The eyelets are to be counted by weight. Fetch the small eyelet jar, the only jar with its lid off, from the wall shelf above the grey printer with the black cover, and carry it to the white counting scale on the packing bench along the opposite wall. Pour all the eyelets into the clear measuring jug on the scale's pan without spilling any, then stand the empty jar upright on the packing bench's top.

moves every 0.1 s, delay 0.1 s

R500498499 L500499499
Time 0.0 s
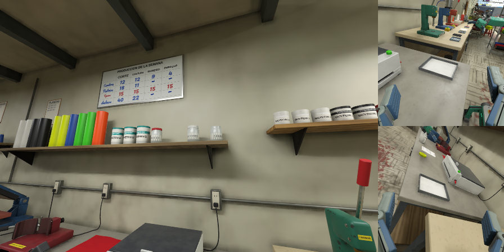C487 R591581301419521555547466582116e658569189 L431581355598517506511469405116e381506297 E514487

R500497499 L500497499
R499494499e500494501 L499494499e500496501
R499489498e500489501 L499489499e500491502
R500484498e500483501 L499485499e500487502
R500481498e500480501 L500481499e501483502
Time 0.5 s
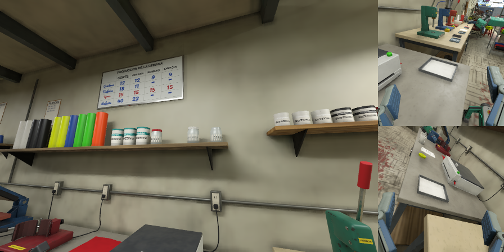C487 R591581301419521555547466582116e658570189 L431581355598518506511469406116e381506297 E514487

R500477499e500477501 L500477499e501479501
R499473499e501476501 L500473499e501477499
R499473498e501477501 L499473499e501478498
R500478498e500479501 L499477499e501481500
R500480499e500480501 L500480499e500482502
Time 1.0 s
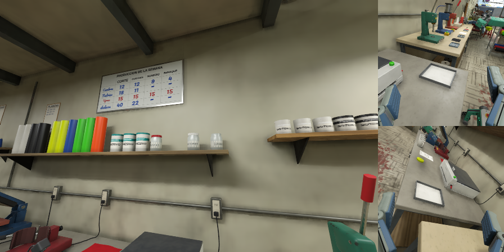C487 R591579301419521555547466582116e658570189 L431579355598518506511469405116e381506296 E514487

R500479499e500478501 L500479499e500481502
R499477499e500477501 L499478499e500480502
R499477498e500477501 L499477499e501480502
R500476498e500477501 L500477499e501480501
R500479498e500478501 L500479499e500481501
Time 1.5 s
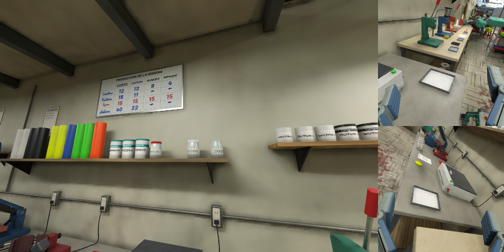C487 R591579301419521555547466582116e658569189 L431579355598518506511469406116e381505296 E514487

R500478499e501478502 L500478498e500481501
R499478499e501478502 L499479499e501481501
R499479499e500479501 L499480499e501482502
R500481498e500479501 L500481499e500482502
R500479498e500478501 L500479499e500481502
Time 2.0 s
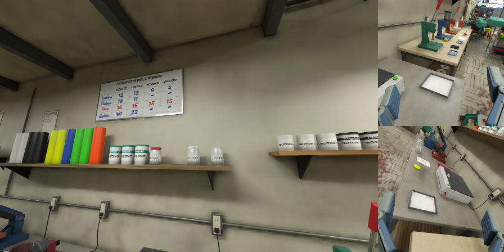C487 R591579301419521555547466582116e658569189 L431579355598518506511469406116e381505296 E514487

R499478498e500477501 L499478499e500480502
R499476499e501476502 L499476499e501479501
R500477499e501477502 L500478499e501480501
R500479498e500478501 L500480498e500482502
R500479498e500478501 L500478498e500481501
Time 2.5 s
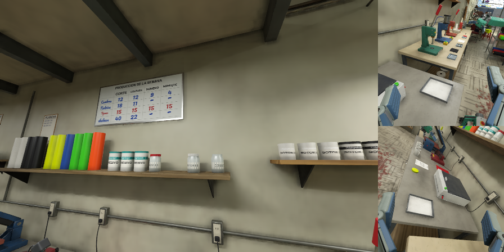C487 R591579301419521555547466582116e658569189 L431579355598518506511469406116e381505296 E514487

R499479498e500478501 L499478499e501481501
R499479498e501479502 L499480499e501482502
R499480499e500479502 L499480499e500482502
R500481499e500478502 L500481499e500482503
R500485498e500478501 L500485499e500485505
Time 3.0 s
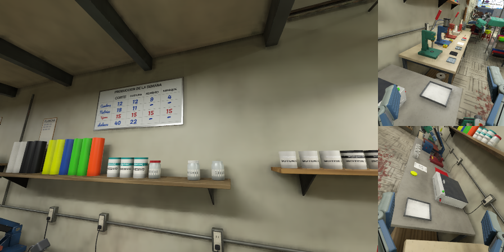C487 R591580301419521555547466582116e658569189 L431579355598518506511469406116e381505297 E514487

R500490498e500485501 L499490499e500491504
L499495499
hold
hold
hold
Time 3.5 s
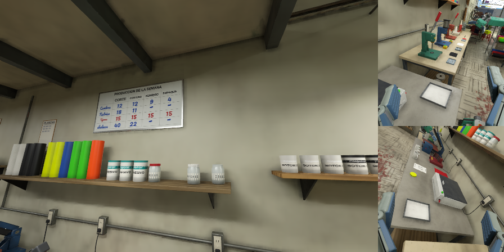C487 R591581301419521555547466582116e658570189 L431581355598518506511469406116e381506297 E514487

R499497498
hold
E487509
E461529
E427554
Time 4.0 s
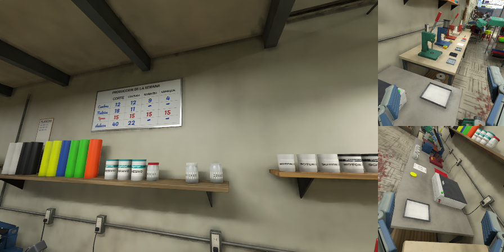C489 R587580305417521551542466584116e660569197 L424580351598518511516469406116e377505290 E511489

E396577
E375592
E368598
E375592
E397576
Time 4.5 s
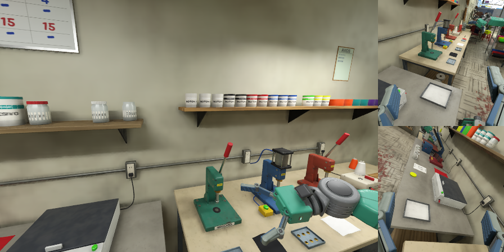C516 R526570339403521492485466593116e649559295 L368570280572518567568469434116e366495203 E475516

E431551
hold
hold
hold
hold
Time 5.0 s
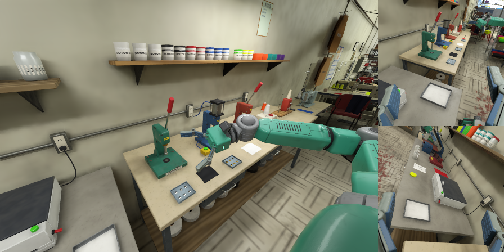C526 R499566342407521469463466586116e628555329 L359566247554518582582469452116e375491172 E461526

hold
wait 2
B501501502
B502503509
B504506518
B506510527
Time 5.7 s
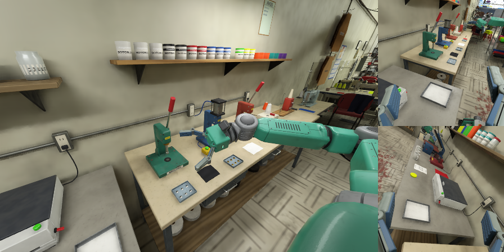C526 R499566342407521469463466586116e627555329 L359565247554518582582469452116e374491172 E461526

B508513535
B509516543
B511519550
B512522557
B513523564
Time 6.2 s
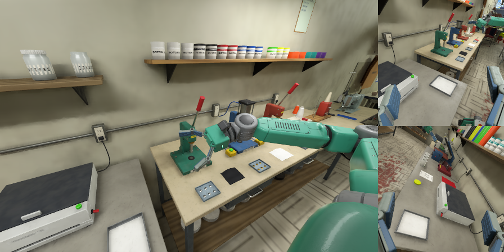C526 R498566342407521469463466586116e627554329 L358566247554518582582469452116e374492171 E461526

B514525569
B515527573
B516528576
R500498498 B516529579
B516530581
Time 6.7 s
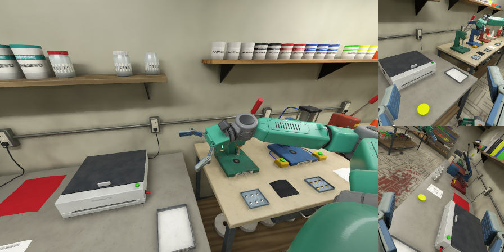C526 R498566342408521468463466586116e628554329 L359566247554518582582469452116e375491171 E461526

B516530581
B516530580
B516529579
B516528576
B515527572
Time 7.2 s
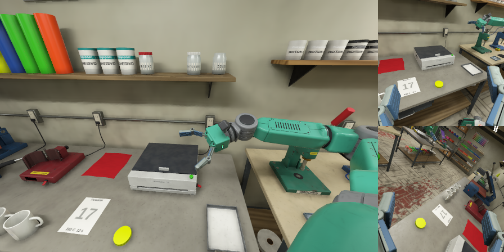C526 R499566342408521468463466586116e628555329 L359566247554518582582469452116e376491172 E461526

B514525568
B513523563
B512520556
B510518549
B508515542
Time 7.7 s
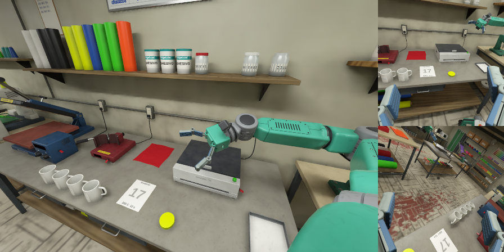C526 R499566343408522469463466586116e629555329 L359566247554517582582469452116e377491172 E461526

B507512534
B506509525
B504506517
hold
hold
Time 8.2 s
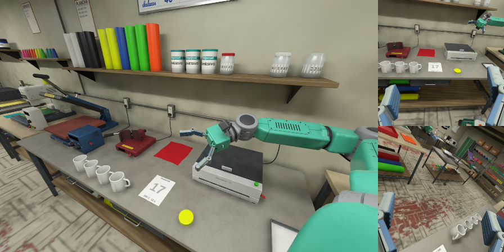C526 R499566343408522469463466586116e630555330 L360566247554517582582469452116e377491173 E461526

hold
hold
hold
hold
hold
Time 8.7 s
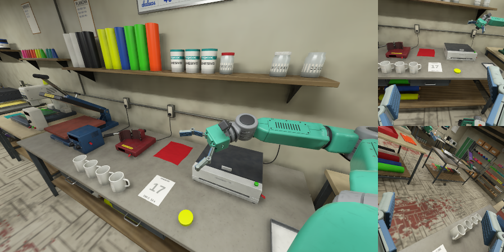C526 R499566343407521469463466586116e628555329 L359566247554518582582469452116e375491172 E461526

hold
hold
R500492504501503502500
R500484511502505505500
R500477517504508507500
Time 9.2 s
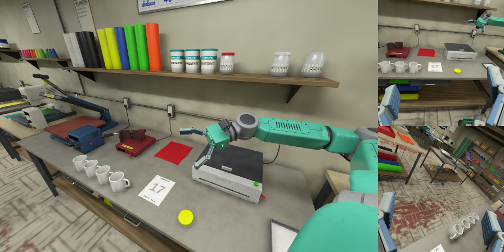C526 R498564344406520471466464587116e628555329 L359566247554518582582469452116e375491172 E461526

R499473521505510509500
R500468524505512511500
R502465527505513512500
R505463529505514512500
R507463529505515512500
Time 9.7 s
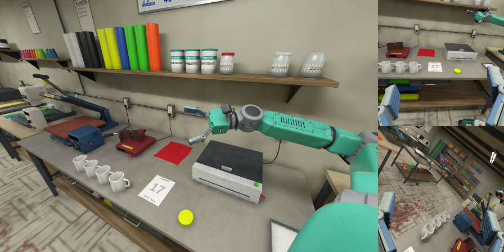C526 R499546360400501496496452587116e629559327 L359566247554518582582469452116e376491172 E461526

R510463528505515511500
R512463528505515511500
R515463528505515511500
R518463527504515511500
R521464526504516511500
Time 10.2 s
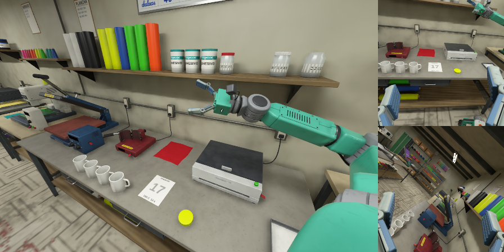C526 R505527376405480522530447579116e630560326 L359566247554518582582469452116e376491172 E461526

R524465525503516510500
R527466524503516510500
R529466524503517510500
R531467523502517509500
R533469521501517509500
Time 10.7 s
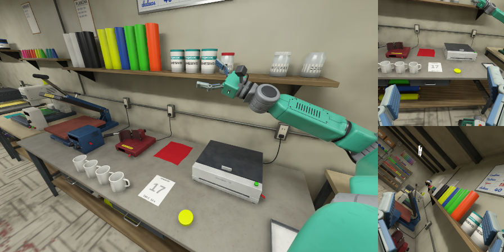C526 R520509391421462548561451562116e632556324 L359566247554518582582469452116e375491172 E461526

R536471520501517509500
R538472519500517509500
R540474517499517509500
R542476516499517508500
R544479514498517508500
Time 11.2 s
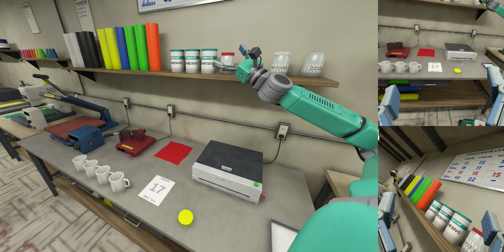C526 R541495402447452570584463539116e635555321 L359566247554518582582469452116e375491172 E461526

R545481513498517508500
R546483511497517508500
R547485509496517508500
R548489507495516508500
R549491505494516507500
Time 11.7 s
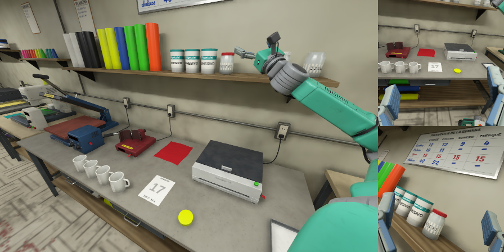C526 R567488408478452585597478512116e636557318 L359566247554518582582469452116e375491172 E461526

R549494503493516507500
R549497502492515507500
R549500500492515508500
R549502497491515508500
R548505494490514507500
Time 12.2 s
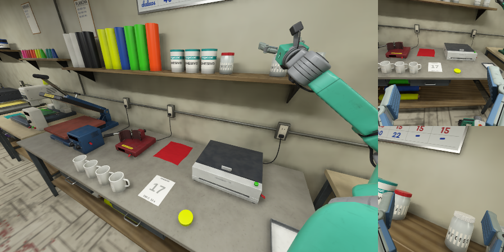C526 R591487410507463593599490489116e637559315 L359566247554518582582469452116e375491172 E461526

R546508493489513507500e504500493
R545511491488512507500
R543513489487511507500
R542515487487511507500
R540517486486510507500
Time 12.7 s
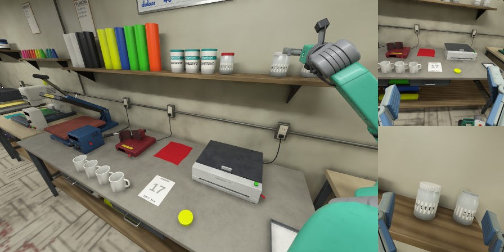C526 R616494406531487594595498468116e639561311 L359566247554518582582469452116e375491172 E461526

R537517488487508507500
R535516492488507507500
R532512504490505505500
R529508515493504503500
R523504524496502502500
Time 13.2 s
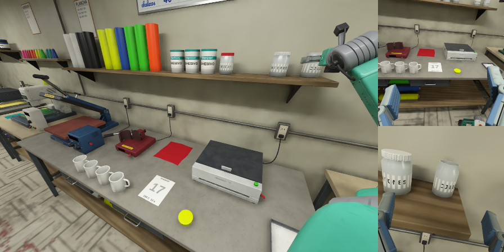C526 R637504406543512589590500456116e640561310 L359566247554518582582469452116e375492172 E461526

R519500528498501501500
R515497525
R511497519
R507496513
R505496509500500500500
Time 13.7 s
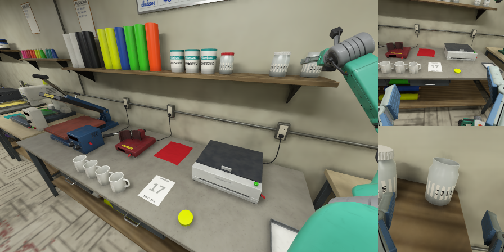C526 R645504419544515589590500456116e638557315 L359566247554518582582469452116e375492172 E461526

hold
R500498499
hold
hold
hold
hold
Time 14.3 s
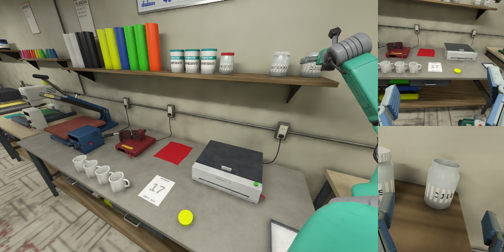C526 R646504420544515589590500456116e637557316 L359566247554518582582469452116e375492172 E461526

R499497498
R499495496
hold
hold
hold
R506501507
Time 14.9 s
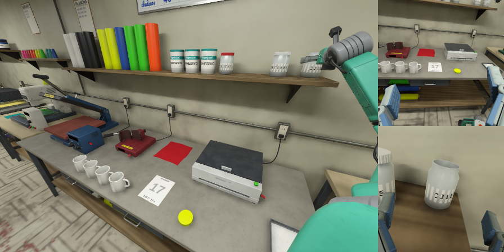C526 R645503420544515589590500456116e637556316 L359566247554518582582469452116e375492172 E461526

R511504517
R515507526501500500500
R518507531
R518506532
R517504530
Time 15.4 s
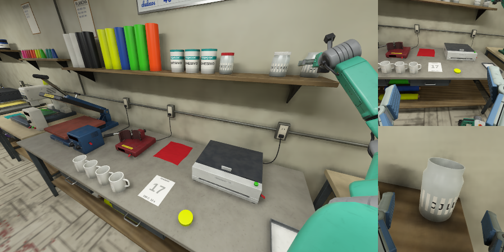C526 R654508435544515589590500456116e634552321 L359566247554518582582469452116e375492172 E461526

R514503526
R511502521
R508501516
R507499512
R505499508
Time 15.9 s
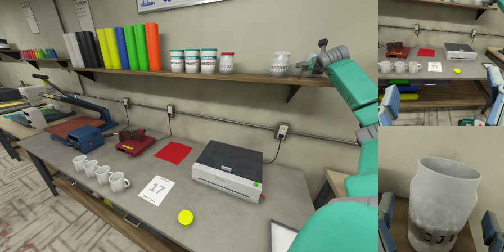C526 R660510446544515589590500456116e631547326 L359566247554518582582469452116e375492172 E461526

R502498504
R501498500
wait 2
R499498498500500500460
R499498498500500500460
R499497498500500500460
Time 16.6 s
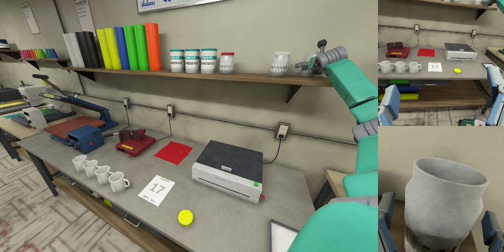C526 R661510449544515589590500456116e629545328 L359566247554518582582469452116e375492172 E461526

hold
hold
R500498498500500500462
hold
hold
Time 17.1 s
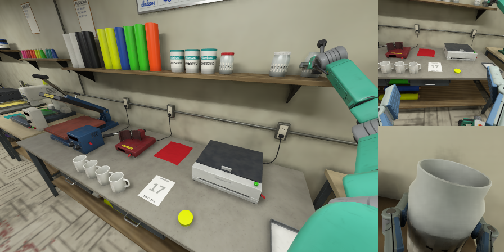C526 R661510449544515589590500456080e629545328 L359566247554518582582469452116e375492172 E461526

hold
hold
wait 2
R499494496
R498489493
R495484488501500500500
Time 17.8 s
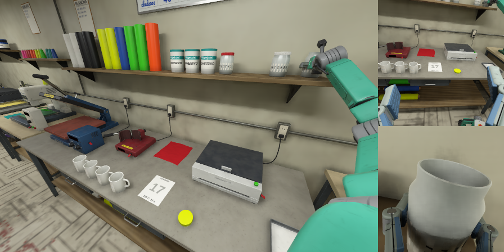C526 R661509448544515588590500455079e629545328 L359566247554518582582469452116e375492172 E461526

R492483483
R488484475
R485487467
R481490460
R479493456e513516480
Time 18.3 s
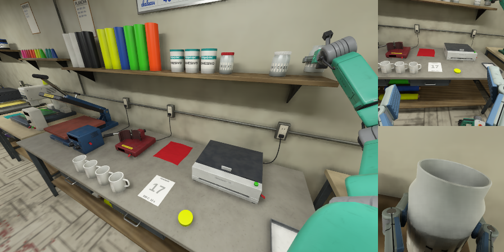C526 R655503436544514589589500455080e633551322 L359566247554518582582469452116e375492172 E461526

R478495454
R477496453
R476496453
R476496455
R475497460500499500500
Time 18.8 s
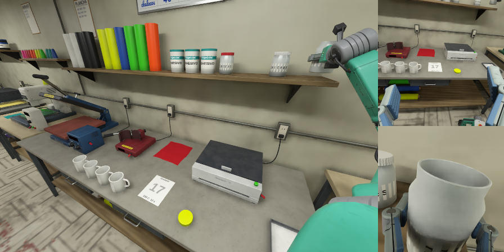C526 R642501411544514589589500455080e638559313 L359566247554518582582469452116e375492172 E461526

R472500467499497500500
R467503480499495500500
R462505493500493500500
R457508505500491500500e501496500
R454511512500489500500
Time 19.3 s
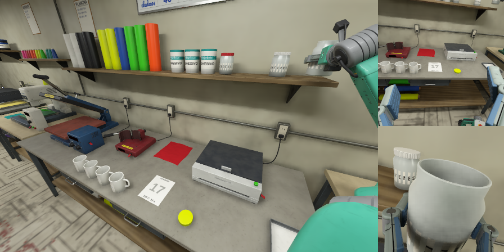C526 R626503400538514591592500461080e639562311 L359566247554518582582469452116e375492172 E461526

R452512514500488500500
R452513514500488501500
R451513512500488500500
R451514511500488500500
R450514509500488500500
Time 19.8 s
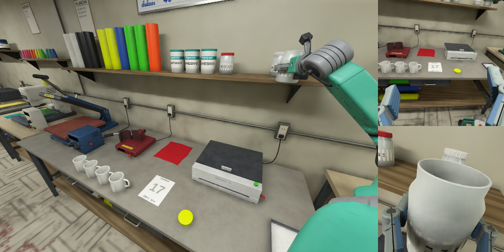C526 R598512408516514598599500484080e638559314 L359566247554518582582469452116e375491172 E461526

R450514507500488500500
R450515504500489500500
R450515502500489500500
R450515500500488500500
R450516499500488500500
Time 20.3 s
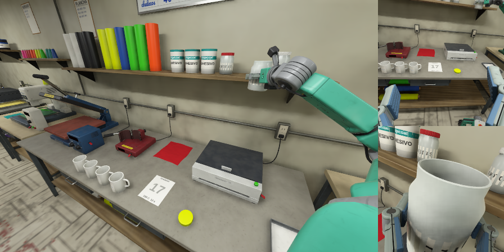C526 R574520412497514599600500503080e636556319 L359566247554518582582469452116e375491172 E461526

R450516497500488500500
R451516494500488500500
R452516491500488500500
R452517489500488500500
R452517488500488500500
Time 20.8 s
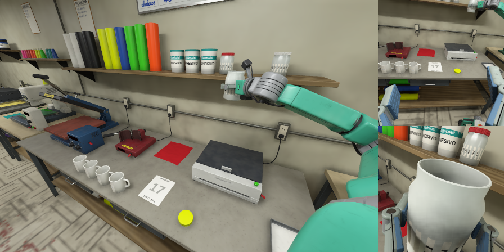C526 R544531410473514595596500527080e631550326 L359566247554518582582469452116e375491172 E461526

R453517486500488500500
R454517483500488500500
R454516480500488500500
R455516477500487499500
R456517475500487499500
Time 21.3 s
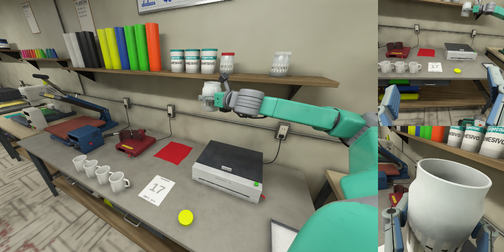C526 R518541402453514587588500548080e624544334 L359566247554518582582469452116e375491172 E461526

R458516473500487500500
R459515471500487500500
R464514472500488500500
R470512474500489500500e485498512
R477509479500491500500
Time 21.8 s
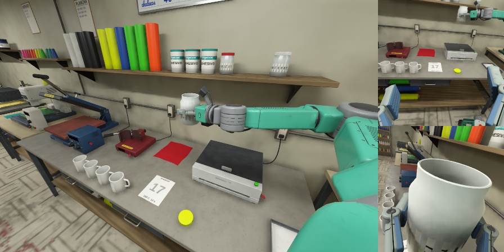C526 R496551388434514574574500567080e616541341 L359566247554518582582469452116e376491172 E461526

R483507483500493500500
R488503488500495500500
R492502491500497500500
R496500495
hold
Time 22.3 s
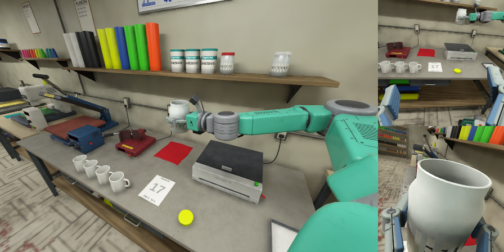C526 R489554382427514567568500574080e613540344 L359566247554518582582469452116e376491172 E461526

hold
hold
hold
hold
R502499500
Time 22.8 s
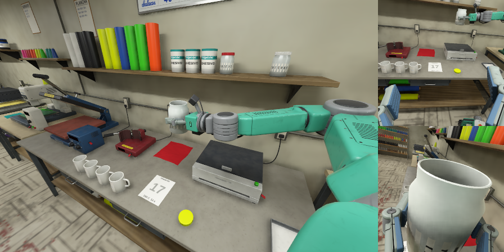C526 R488554381427514567567500574079e613540344 L359566247554518582582469452116e376491172 E461526

hold
hold
hold
R501498499 E508502
E532508
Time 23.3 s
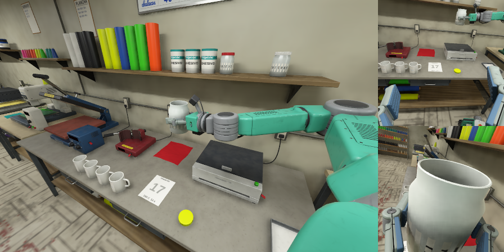C526 R489554382427514567567500574079e613540343 L359566247554518582582469452116e376491172 E461526

E564516
E595523
E612527
E612527
E593523
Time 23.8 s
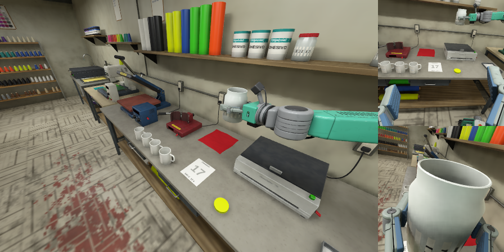C533 R560552371466514593594500535079e653538280 L384563310586518548551469420116e364489236 E488533

E560515
hold
hold
hold
hold
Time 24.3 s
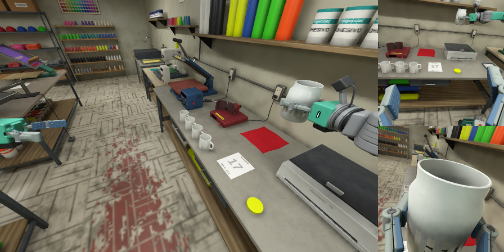C536 R589551355486514598599500514079e661536247 L403562333594518529533469411116e368488265 E500536

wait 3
B503501502
B508502507
B515504513
B522507518
B528509522
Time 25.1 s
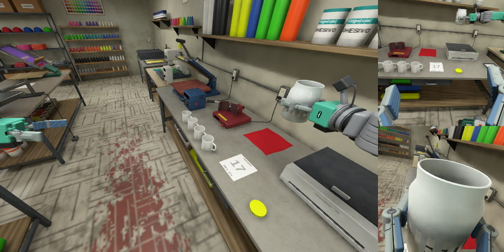C535 R588551356486514598599500514079e659536251 L403562334594518529533469411116e367488266 E500535

B534511527
B540512533
B545514537
B549516541
B554517544
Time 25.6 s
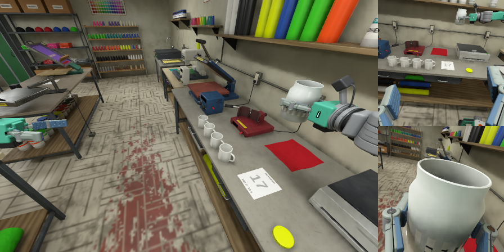C535 R588551356486514598599500514079e660536248 L403562333594518529533469411116e367488265 E500536

B557518547
B561520551
B564522553
B565522554
B567523556
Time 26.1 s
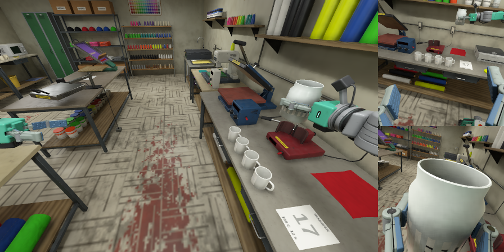C536 R588551355486514598599500514079e659536248 L403562333594518529533469411116e367488265 E500536

B568523557
B568523557
B568523557
B567522556
B565521554
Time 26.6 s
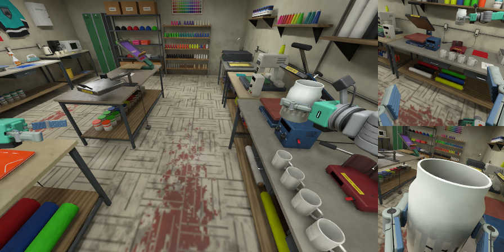C536 R588551355486514598599500514079e658536254 L403562333594518529533469411116e365488265 E500536

B563521552
B560520550
B557519547
B553517544
B549516541
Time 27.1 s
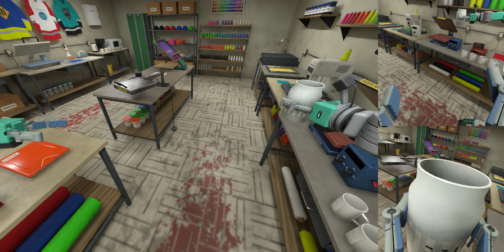C536 R588551355486515598599500514079e659536252 L403562333594518529533469411116e366487265 E500536

B544514536
B538512532
B533510528
B527508522
B521506517
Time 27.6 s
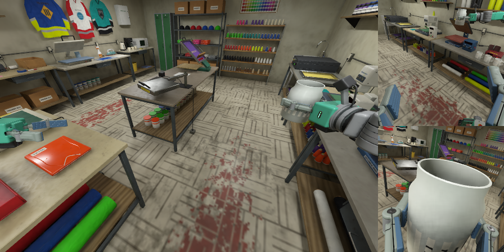C536 R589551355486515598599500514079e660536249 L403562333594517529533469411116e368487264 E500536

B514504512
B508502507
hold
hold
hold
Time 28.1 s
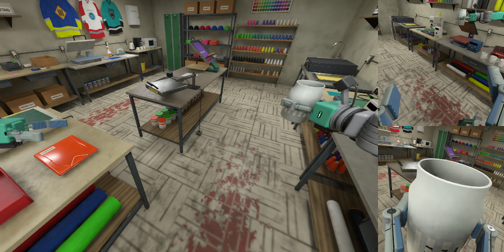C536 R589550355486514598599500514079e661537246 L404562333594517529533469411116e369487264 E500536

hold
hold
hold
hold
hold
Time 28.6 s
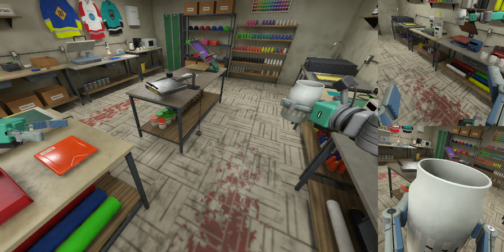C536 R589551355486514598599500514079e661536247 L403562333594518529533469411116e368488265 E500536

B501499501
B503497503
B506493505
B509489509
B512486513
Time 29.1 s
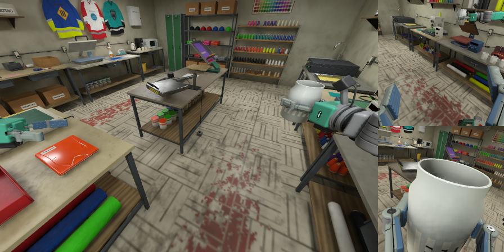C535 R589550355486514598599500514079e661536246 L404562333594517529533469411116e369488265 E500536

B516482515
B519478518
B522475522
B526473525
B529470527
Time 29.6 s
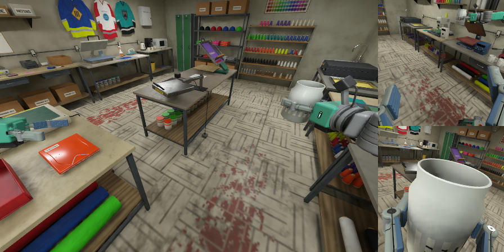C535 R589551356486514598599500514079e661537247 L404562333594517529533469411116e369487265 E500536

B531467530
B533464532
B536461535
B539458537
B541456539
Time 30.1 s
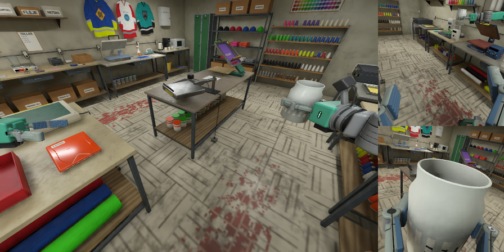C535 R589550355486514598599500514079e662537247 L404562333594517529533469411116e369488265 E500536

B543455541
B545453543
B547451544
B548450545
B549449546
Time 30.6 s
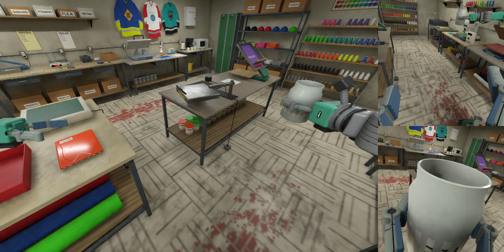C536 R589551355486514598599500514079e661536247 L403562333594517529533469411116e369488265 E500536

B550448547
B551447548
B551447549
B551446549
B551446548
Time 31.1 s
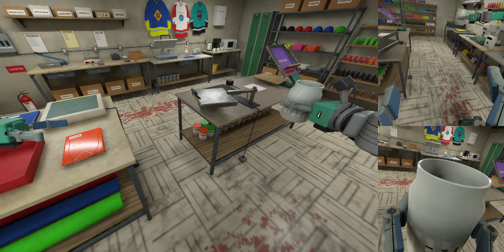C536 R588551355486514598599500514079e660536247 L403562333594518529533469411116e368488265 E500536

B551447548
B551448548
B550448547
B548449546
B548450545
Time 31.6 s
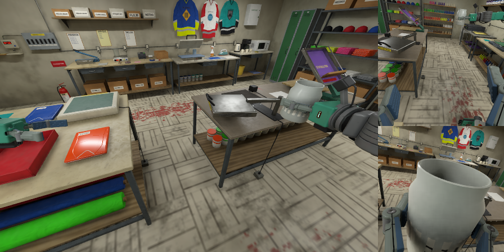C536 R588551355486515598599500514079e660536247 L403562333594518529533469411116e368488264 E500536

B546452543
B544453542
B542455541
B540457539
B538460536
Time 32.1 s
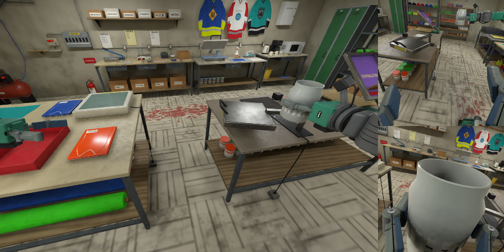C536 R588551355486515598599500514079e660536247 L403562333594518529533469411116e367488264 E500536

B536462534
B533465532
B530467529
B528470526
B524473524
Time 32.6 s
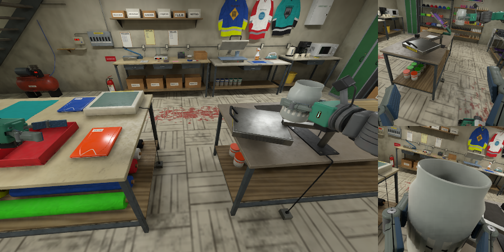C536 R588551355486515598599500514079e658536244 L403562333594518529533469411116e366488264 E500536

B521477521
B518480518
B515484514
B512487511
B508491508
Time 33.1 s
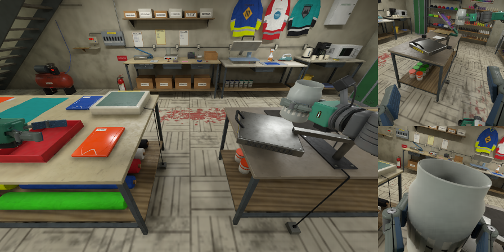C536 R588551355486515598599500514079e659536247 L403562333594518529533469411116e367488264 E500536

B505494505
hold
hold
hold
B502500500
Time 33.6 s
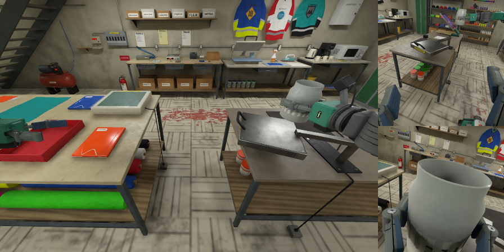C536 R588551355486514598599500514079e660536247 L403562333594518529533469411116e368488265 E500536

B505500500
B510499500
B515499500
B520499500
B525499500
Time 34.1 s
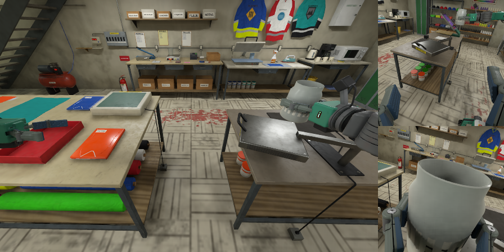C535 R589551356486514598599500514079e661536248 L403562334594518529533469411116e368488265 E500536

B530499500
B535499500
B539499500
B543499500
B547498500
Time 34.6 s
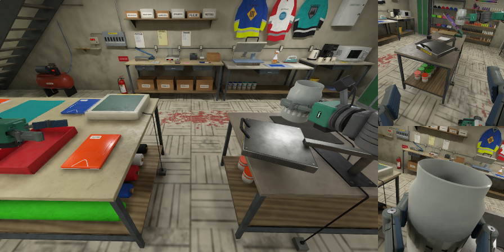C536 R589551356486514598599500514079e660536245 L403562333594518529533469411116e368488263 E500536

B552498500
B555498500
B558498500
B561498500
B564498500
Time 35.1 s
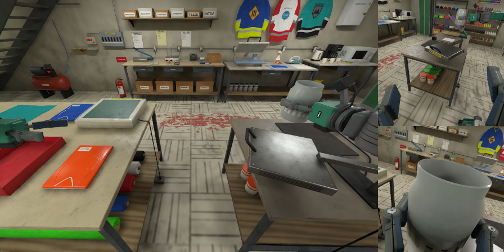C536 R589551355486514598599500514079e661536247 L403562333594518529533469411116e368488265 E500536

B566497500
B568497500
B570497500
B571498500
B573498500
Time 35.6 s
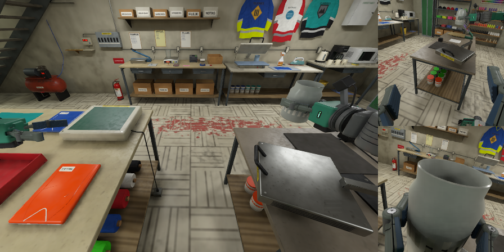C536 R589551355486514598599500514079e660536243 L403562333594518529533469411116e368488261 E500536

B574497500
B574497500
B574497500
B574497500
B573497500
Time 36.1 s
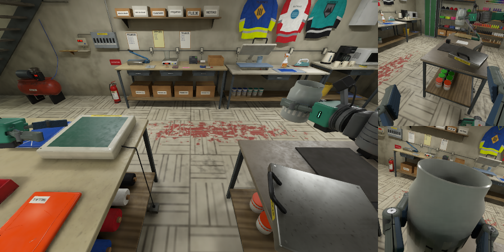C536 R589551355486515598599500514079e661536247 L403562333594518529533469411116e368488264 E500536

B572498500
B571498500
B569498500
B567497501
B565497501
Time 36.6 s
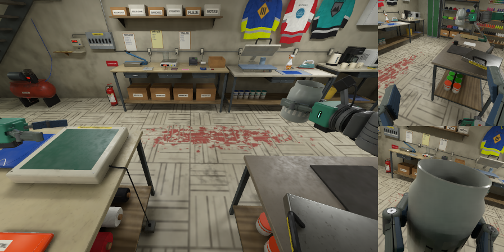C536 R589551355486515598599500514079e661536247 L403562333594518529533469411116e369487264 E500536

B563498500
B560498500
B556498500
B552498500
B549498500
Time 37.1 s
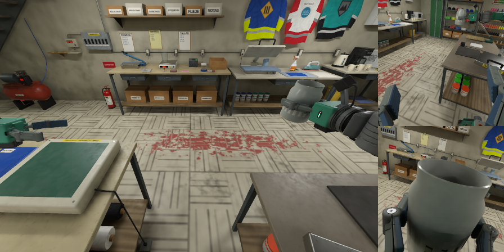C536 R589551355486515598599500514079e661536246 L403562333594518529533469411116e368487264 E500536

B546498500
B541499500
B536499500
B532499500
B527499500
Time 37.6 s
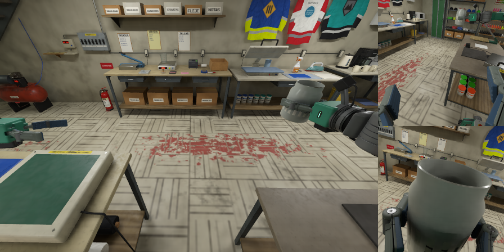C536 R589551355486515598599500514079e661536246 L403562333594518529533469411116e368487264 E500536

B523499500
B518499500
B513499500
B507500500
B503500500
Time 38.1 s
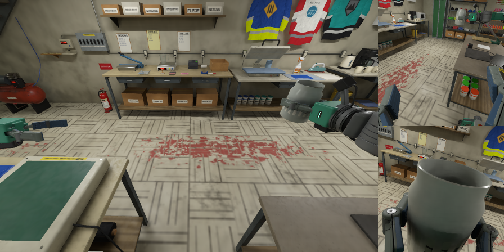C536 R589551355486515598599500514079e660536246 L403562333594518529533469411116e368487264 E500536

B503500500
B507500500
B512500500
B518499500
B523499500
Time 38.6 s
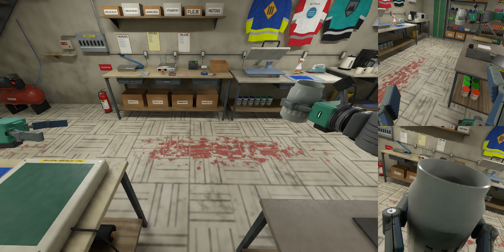C535 R589550356486514598599500514079e661536247 L403562333594517529533469411116e368488264 E500535

B528499500
B532499500
B537498500
B541498499
B545498499
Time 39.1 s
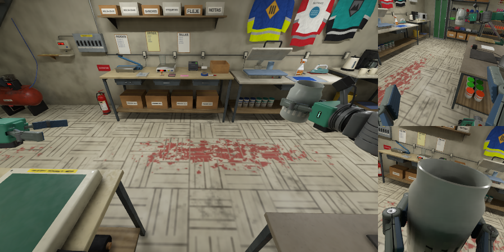C535 R589551356486514598599500514079e661536248 L403562334594517529533469411116e369488265 E500536

B549498500
B553498500
B556498500
B559498500
B563498500
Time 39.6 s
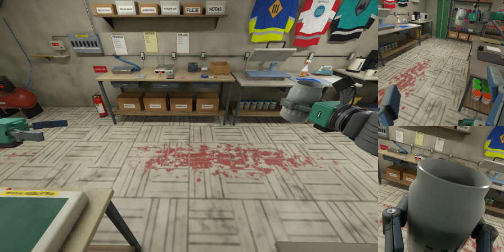C536 R589551355486514598599500514079e661536247 L403562333594518529533469411116e368488265 E500536

B565498500
B567498500
B570497500
B571497499
B572497499
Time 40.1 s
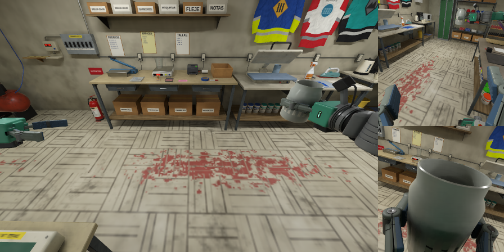C536 R589551355486514598599500514079e661536243 L403562333594517529533469411116e368488261 E500536

B573497500
B575497500
B574498500
B574498500
B573497500
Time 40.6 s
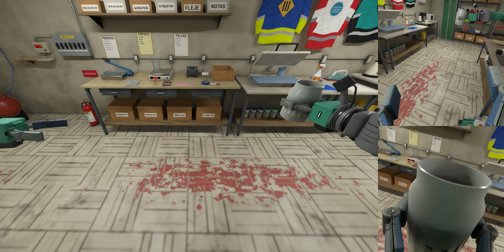C536 R589551355486515598599500514079e660536247 L403562333594518529533469411116e368488264 E500536

B573497500
B572497500
B570497499
B568498499
B566498500
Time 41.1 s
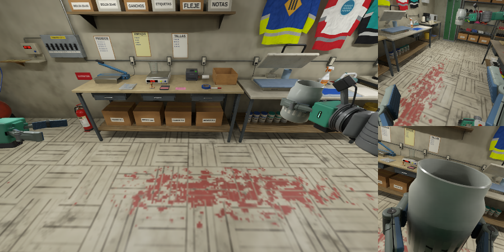C536 R589551355486515598599500514079e660536247 L403562333594518529533469411116e368487264 E500536

B564498500
B561497500
B558498500
B554498500
B551498500
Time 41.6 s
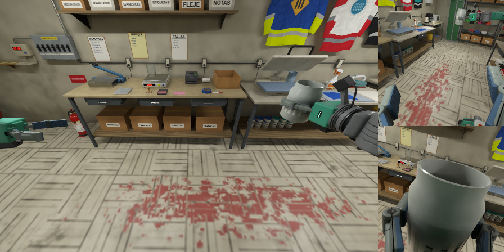C536 R589551355486515598599500514079e660536246 L403562333594518529533469411116e368487264 E500536

B547498500
B543498500
B539499500
B534499500
B529499499
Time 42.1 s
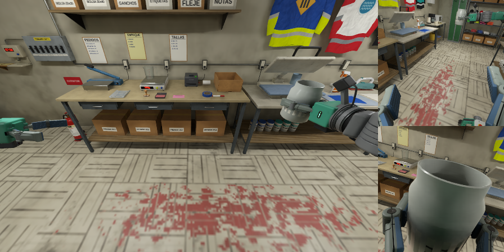C536 R588551355486515598599500514079e660536244 L403562333594518529533469411116e368487262 E500536

B525499499
B520499500
B515499500
B510500500
B505500500
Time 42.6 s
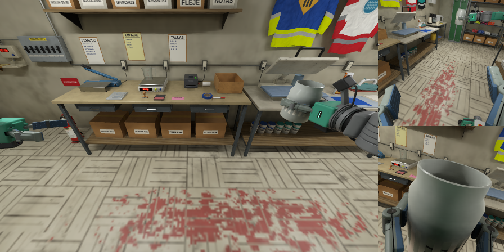C536 R589551355486515598599500514079e660536246 L403562333594518529533469411116e368487264 E500536

hold
hold
hold
hold
hold
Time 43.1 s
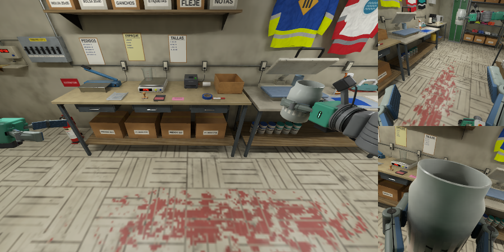C536 R589551355486514598599500514079e661536247 L403562333594518529533469411116e368488265 E500536

B501500500
B504502500
B508504501
B511505501
B515507501
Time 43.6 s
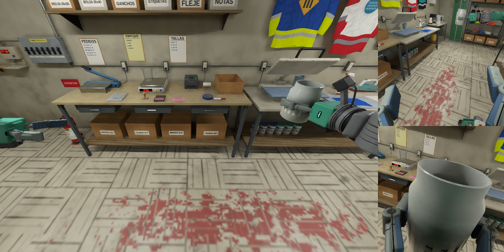C535 R588551355486514598599500514079e660537247 L403562333594518529533469411116e368488265 E500536

B519509501
B523510501
B526511502
B529513502
B533515502
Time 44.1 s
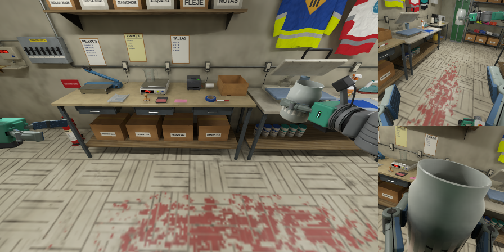C536 R588551355486514598599500514079e661536246 L403562333594518529533469411116e369488264 E500536

B536516503
B539517503
B542519503
B545521503
B548522503
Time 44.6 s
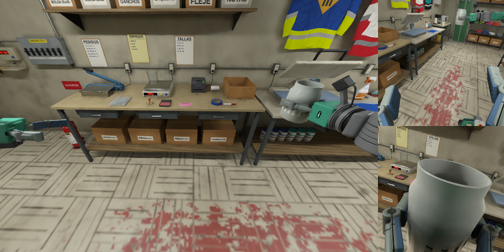C536 R588551355486514598599500514079e660536247 L403562333594518529533469411116e368488265 E500536

B551523503
B553524504
B555524504
B558525504
B560527504
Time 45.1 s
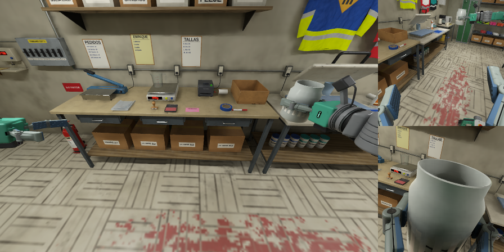C536 R589551355486514598599500514079e660536247 L403562333594518529533469411116e368488265 E500536

B561528504
B563529504
B564529505
B565530505
B566530504
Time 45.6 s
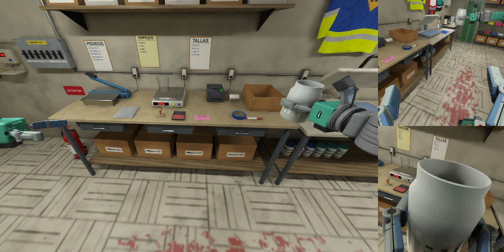C536 R588551355486514598599500514079e660536247 L403562333594518529533469411116e368488265 E500536

B567530504
B568530505
B568531505
B569531505
B569531505
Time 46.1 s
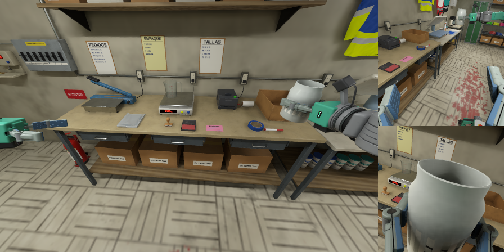C536 R588551355486514598599500514079e660536247 L403562333594518529533469411116e368488265 E500536

B568531504
B568531504
B567530505
B566530505
B565529504
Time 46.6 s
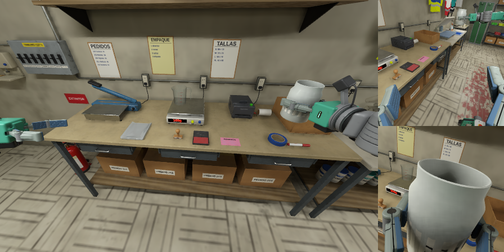C536 R589551355486515598599500514079e661536247 L403562333594518529533469411116e368487264 E500536

B564529504
B562528505
B561528504
B559526504
B557526504
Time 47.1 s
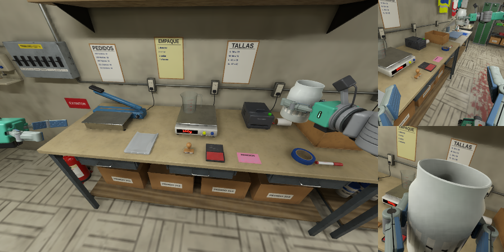C536 R589551355486515598599500514079e661536247 L403562333594518529533469411116e369487264 E500536

B554525504
B552523504
B550522503
B547521503
B545520503
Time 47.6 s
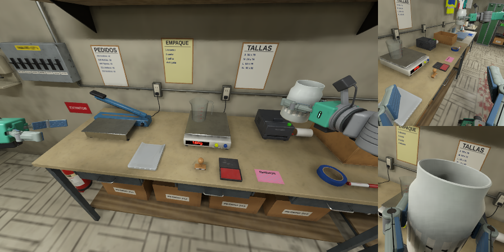C536 R589551355486515598599500514079e661536247 L403562333594518529533469411116e369487264 E500536

B542519503
B538518503
B535516503
B532514502
B529513502
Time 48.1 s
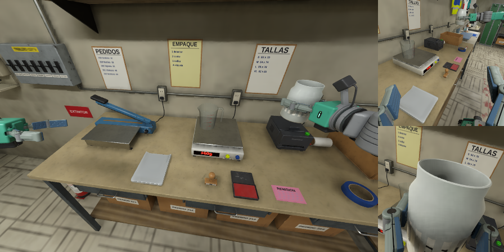C536 R589551355486515598599500514079e661536247 L403562333594517529533469411116e369487264 E500536

B525511502
B521509501
B518508501
B514507501
B510505501
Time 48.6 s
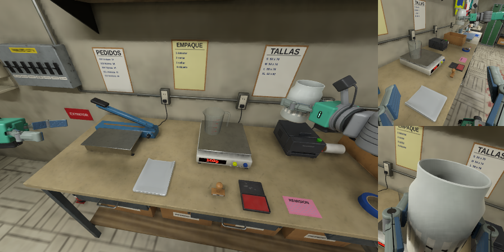C536 R589551355486515598599500514079e661536246 L403562333594517529533469411116e369487264 E500536

B507503500
hold
hold
hold
hold
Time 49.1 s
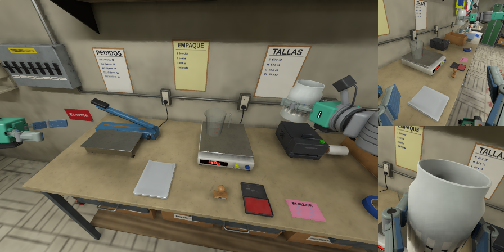C536 R589551355486514598599500514079e661537247 L403562333594517529533469411116e369487265 E500536

hold
hold
hold
hold
R499503507
R497509517
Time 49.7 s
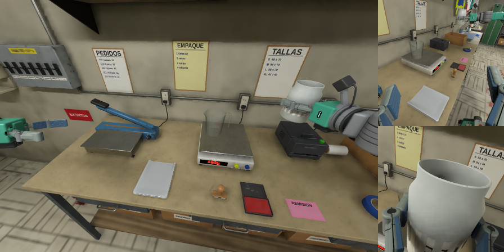C536 R588551356486514598599500514080e660536249 L403562333594518529533469411116e368488265 E500536

R496516526
R495519532
R494523538500499500500
R493524541
R493525542
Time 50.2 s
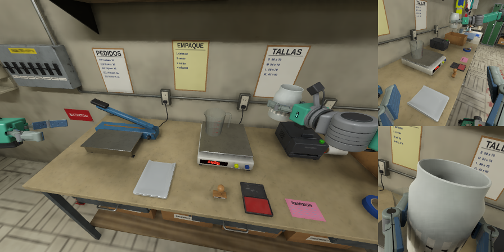C536 R586562374485514598599500515080e653536266 L403562333594518529533469411116e368488265 E500536

R493525542
R493526542
R493525542500499500500
R494522538
R496519532
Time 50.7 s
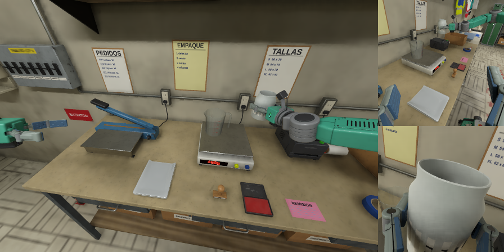C536 R582577398484514598599500516080e641542284 L403562333594518529533469411116e369487264 E500536

R497514525
R497511519
R498506513
R499503508
R501500503
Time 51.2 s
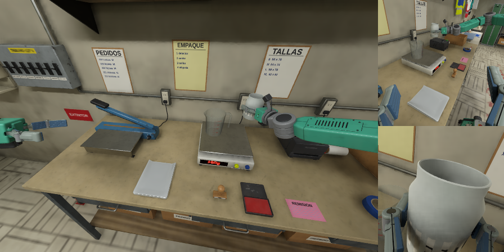C536 R580584409484515598599500516080e634547290 L403562333594518529533469411116e369487264 E500536

hold
hold
hold
hold
hold
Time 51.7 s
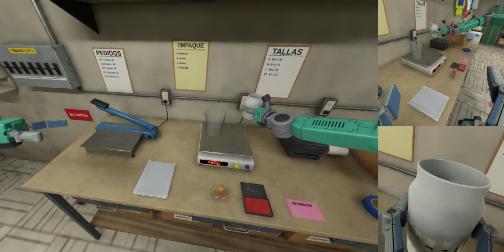C536 R580585410484515598599500516079e634547291 L403562333594517529533469411116e369487264 E500536

R502498499
hold
hold
hold
R498499505501499495500
R496501513502498489500
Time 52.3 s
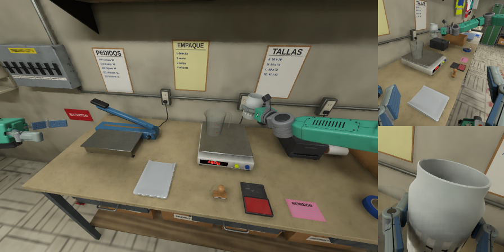C536 R580585411484514598599499516079e633547292 L403562333594517529533469411116e369487264 E500536

R494502522503498484500
R492503527503498480500
R490504531504497476500
R490503533505497474500
R490503533505497473500
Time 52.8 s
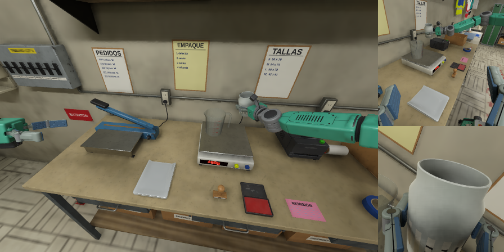C536 R576587426484514598590463520080e617547303 L403562333594518529533469411116e369487264 E500536

R490502531505497473500
R491501524505497473500
R491499517505497473500
R491495509505497474500
R491493502504497474500
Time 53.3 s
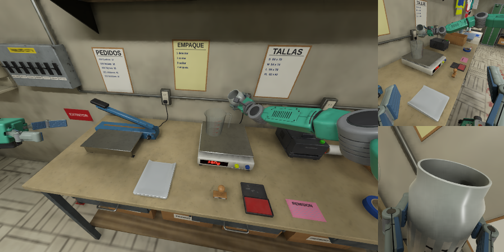C536 R570589440484513598559421520080e598550310 L403562333594517529533469411116e369487263 E500536

R491493498504497474500
R489495497504496474500
R489496497504497476500
R489496497504497478500
R489497497503497480500
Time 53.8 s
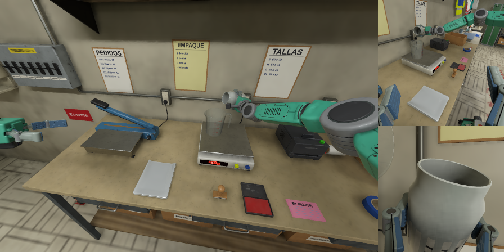C536 R565587441485513598518403515080e593545312 L404562333594517529533469411116e369487264 E500536

R491497497503498482500
R492496497503498483500
R493497496502498484500
R493496497502498486500
R494495497503499486500
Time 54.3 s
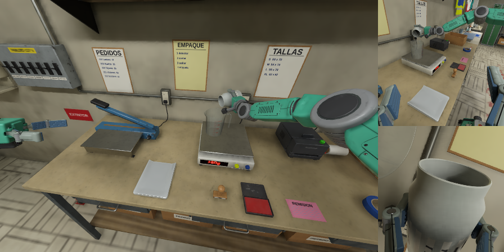C536 R560587440484513598483402510080e587541313 L404562333594517529533469411116e369487263 E500536

R495496497502499487500
R495495497502498488500
R495494497502498488500
R495495497502499488500
R495495497502499487500
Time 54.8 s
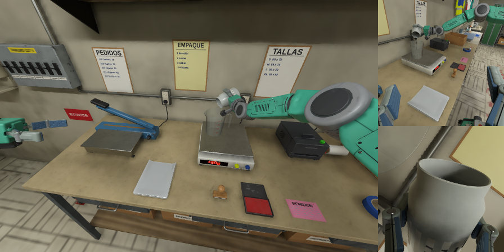C536 R556585440484513598457410505080e581537313 L404562333594517529533469411116e369487263 E500536

R494494497502498487500
R493494497502498487500
R493494497502498487500
R493494496502499487500
R494493496503499487500
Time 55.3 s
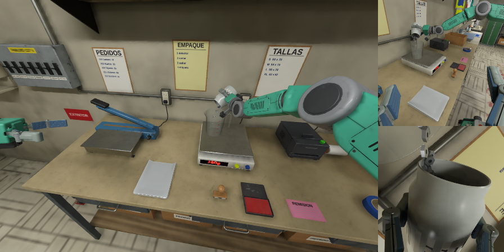C536 R552583439484513598435424500080e576533313 L404562333594517529533469411116e369487263 E500536

R493494496503498487500
R494496497502498487500
R493496497502499487500
R494495496502499487500
R493496495502498486500
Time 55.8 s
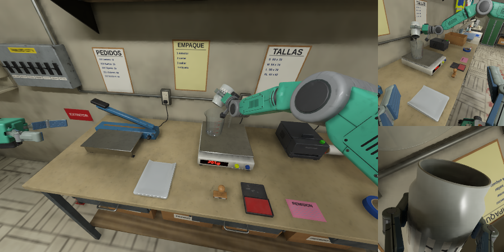C536 R547581439484512598418443494080e570530313 L404562333594517529533469411116e369487263 E500536

R493497496503498486500
R493497496503498485500
R494497495502498485500
R494497495502499486500
R495497496502499488500
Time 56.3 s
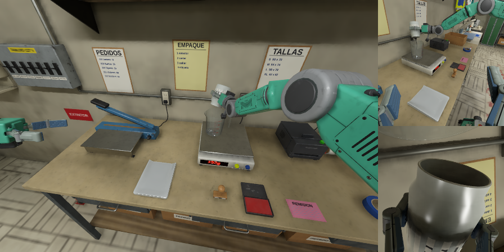C536 R543581437484512598406468489079e563528312 L404562333594517529533469411116e369487263 E500536

R496498497502499492500
R499499497501499495500
R500499497500500497500
hold
hold
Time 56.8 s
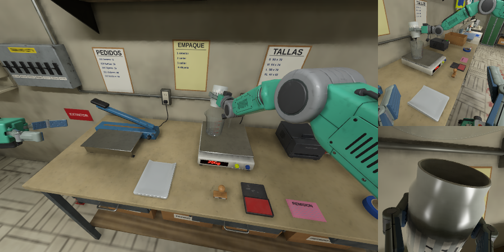C536 R541581437484512598403480487079e561527312 L404562333594517529533469411116e369487263 E500536

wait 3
R502499498
hold
R502498498
hold
R502498498
hold
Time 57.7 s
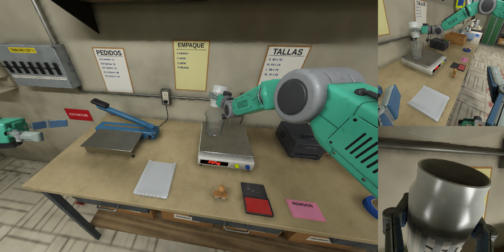C536 R542581437484512598403480487079e561527312 L404562333594517529533469411116e370487264 E500536

R505498498500500504500
R511497498499501511500
R519495498497502519500
R526494498496503526500
R532495498495503532500
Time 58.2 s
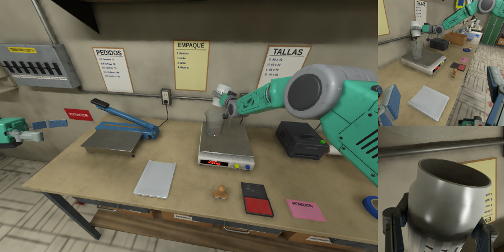C536 R549580436485512598412454492079e570526312 L404562333594517529533469411116e370487264 E500536

R538498497494504536500
R543500494494504538500
R547504492494504539500
R549507490494504539500
R550509489494505539500
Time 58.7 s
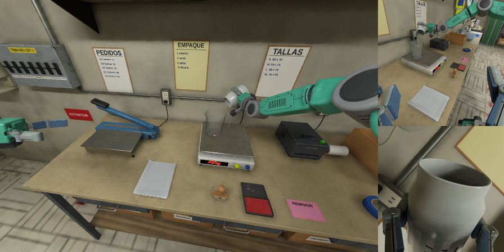C536 R572582434484513598464407506079e597530310 L404562333594517529533469411116e369487264 E500536

R550511489494505539500
R549514488494504540500
R548516488494504539500
R547518487494505539500
R544520483495505538500
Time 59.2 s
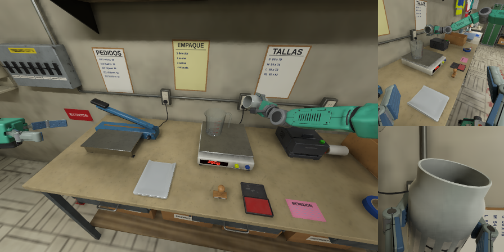C536 R598591429484513598538409518079e621545300 L403562333594517529533469411116e369487264 E500536

R539520478496506535500
R532521469496506530500
R524522459497506525500
R519523451498506522500
R515524448499507520500
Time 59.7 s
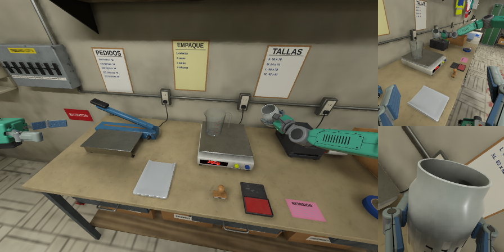C536 R614604410489512599581444516079e638553285 L403562333594517529533469411116e368487264 E500536

R513525447499507519500
R513525447498507519500
R513525447498507519500
R513526447499507519500
R513527448499507518500
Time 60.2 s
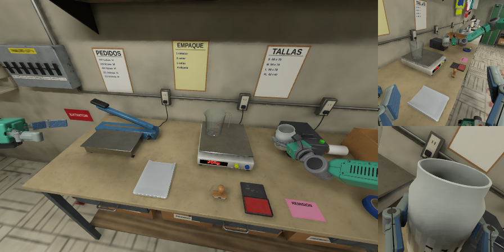C536 R622618382499513599597478504079e651558268 L403562333594518529533469411116e368487264 E500536

R511528452498506516500
R509532462499505513500
R506537474499503509500
R503539486499502505500
R500537494500501502500
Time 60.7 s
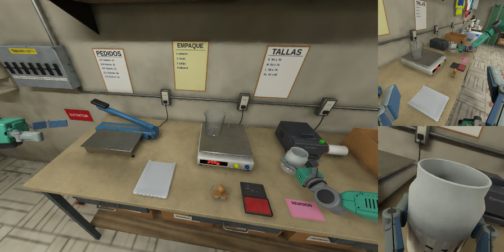C536 R626637364504515599600499497079e652564262 L403562333594518529533469411116e368488265 E500536

R499531497
R500523498
R500514498
R499508499
R500504499499500500527
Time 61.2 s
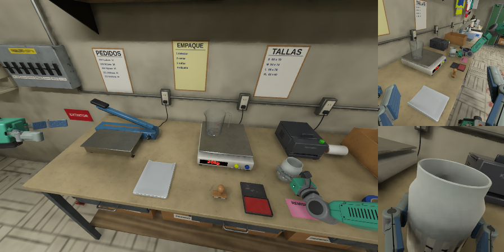C536 R626649364504515599600500496079e648571267 L403562333594518529533469411116e368487265 E500536

R500503499499500500500
hold
hold
hold
hold
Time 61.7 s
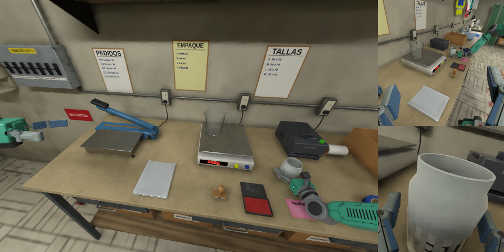C536 R626650364504516599600500496106e647572267 L403562333594518529533469411116e368488264 E500536

hold
hold
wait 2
R499498499
R498498499
R498498500
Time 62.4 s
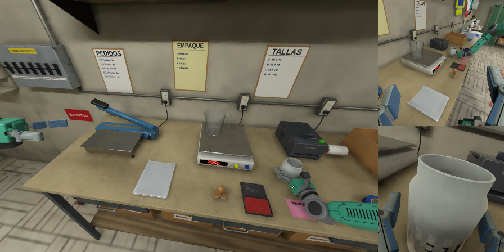C536 R626650364504516599600500496106e647572267 L403562333594518529533469411116e368488264 E500536

hold
hold
hold
R500495490
R499491481
R499487473499500500500
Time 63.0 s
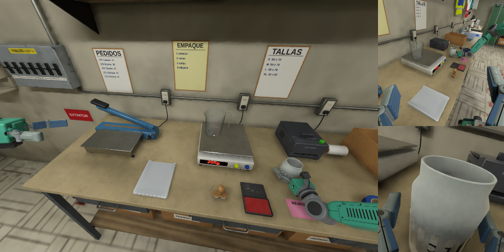C536 R626649361504516599600500496106e649570264 L403562333594518529533469411116e368487264 E500536

R499483467498500500500
R499478464497500500500
R499473464495500501500
R499469466492500501500
R499466469490500500500
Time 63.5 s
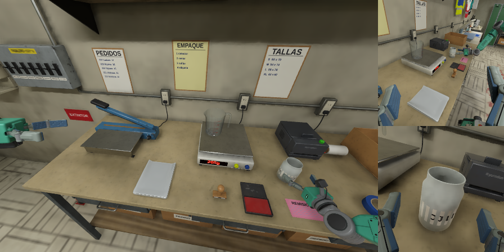C536 R625638344504523597600500495106e659558248 L403562333594517529533469411116e368488265 E500536

R499467474491500500500
R498472479492499501500
R498479485493499501500
R499485490496499500500
R500492494498500500500
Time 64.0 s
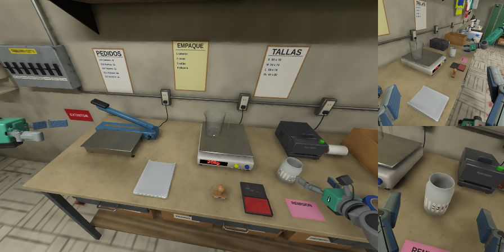C536 R625624333504537593600500496106e663550232 L403562333594517529533469411116e368488265 E500536

hold
R500498500
hold
hold
hold
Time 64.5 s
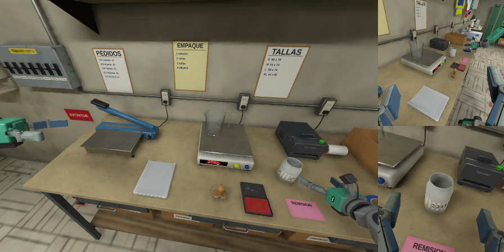C536 R625623332504539592600500496106e663549230 L403562333594518529533469411116e368488265 E500536

hold
hold
hold
hold
hold
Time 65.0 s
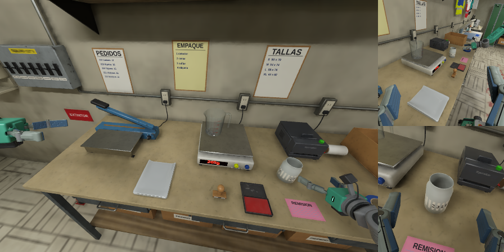C536 R625623332504539592600500496106e663549230 L403562333594518529533469411116e368488265 E500536

hold
hold
hold
hold
hold
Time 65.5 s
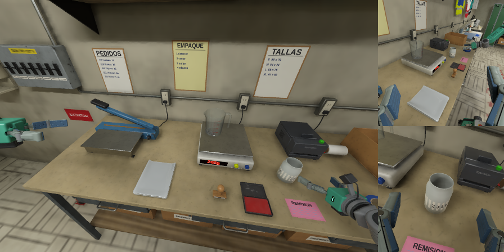C536 R625623332504539592600500496106e663549230 L403562333594518529533469411116e368488265 E500536

done
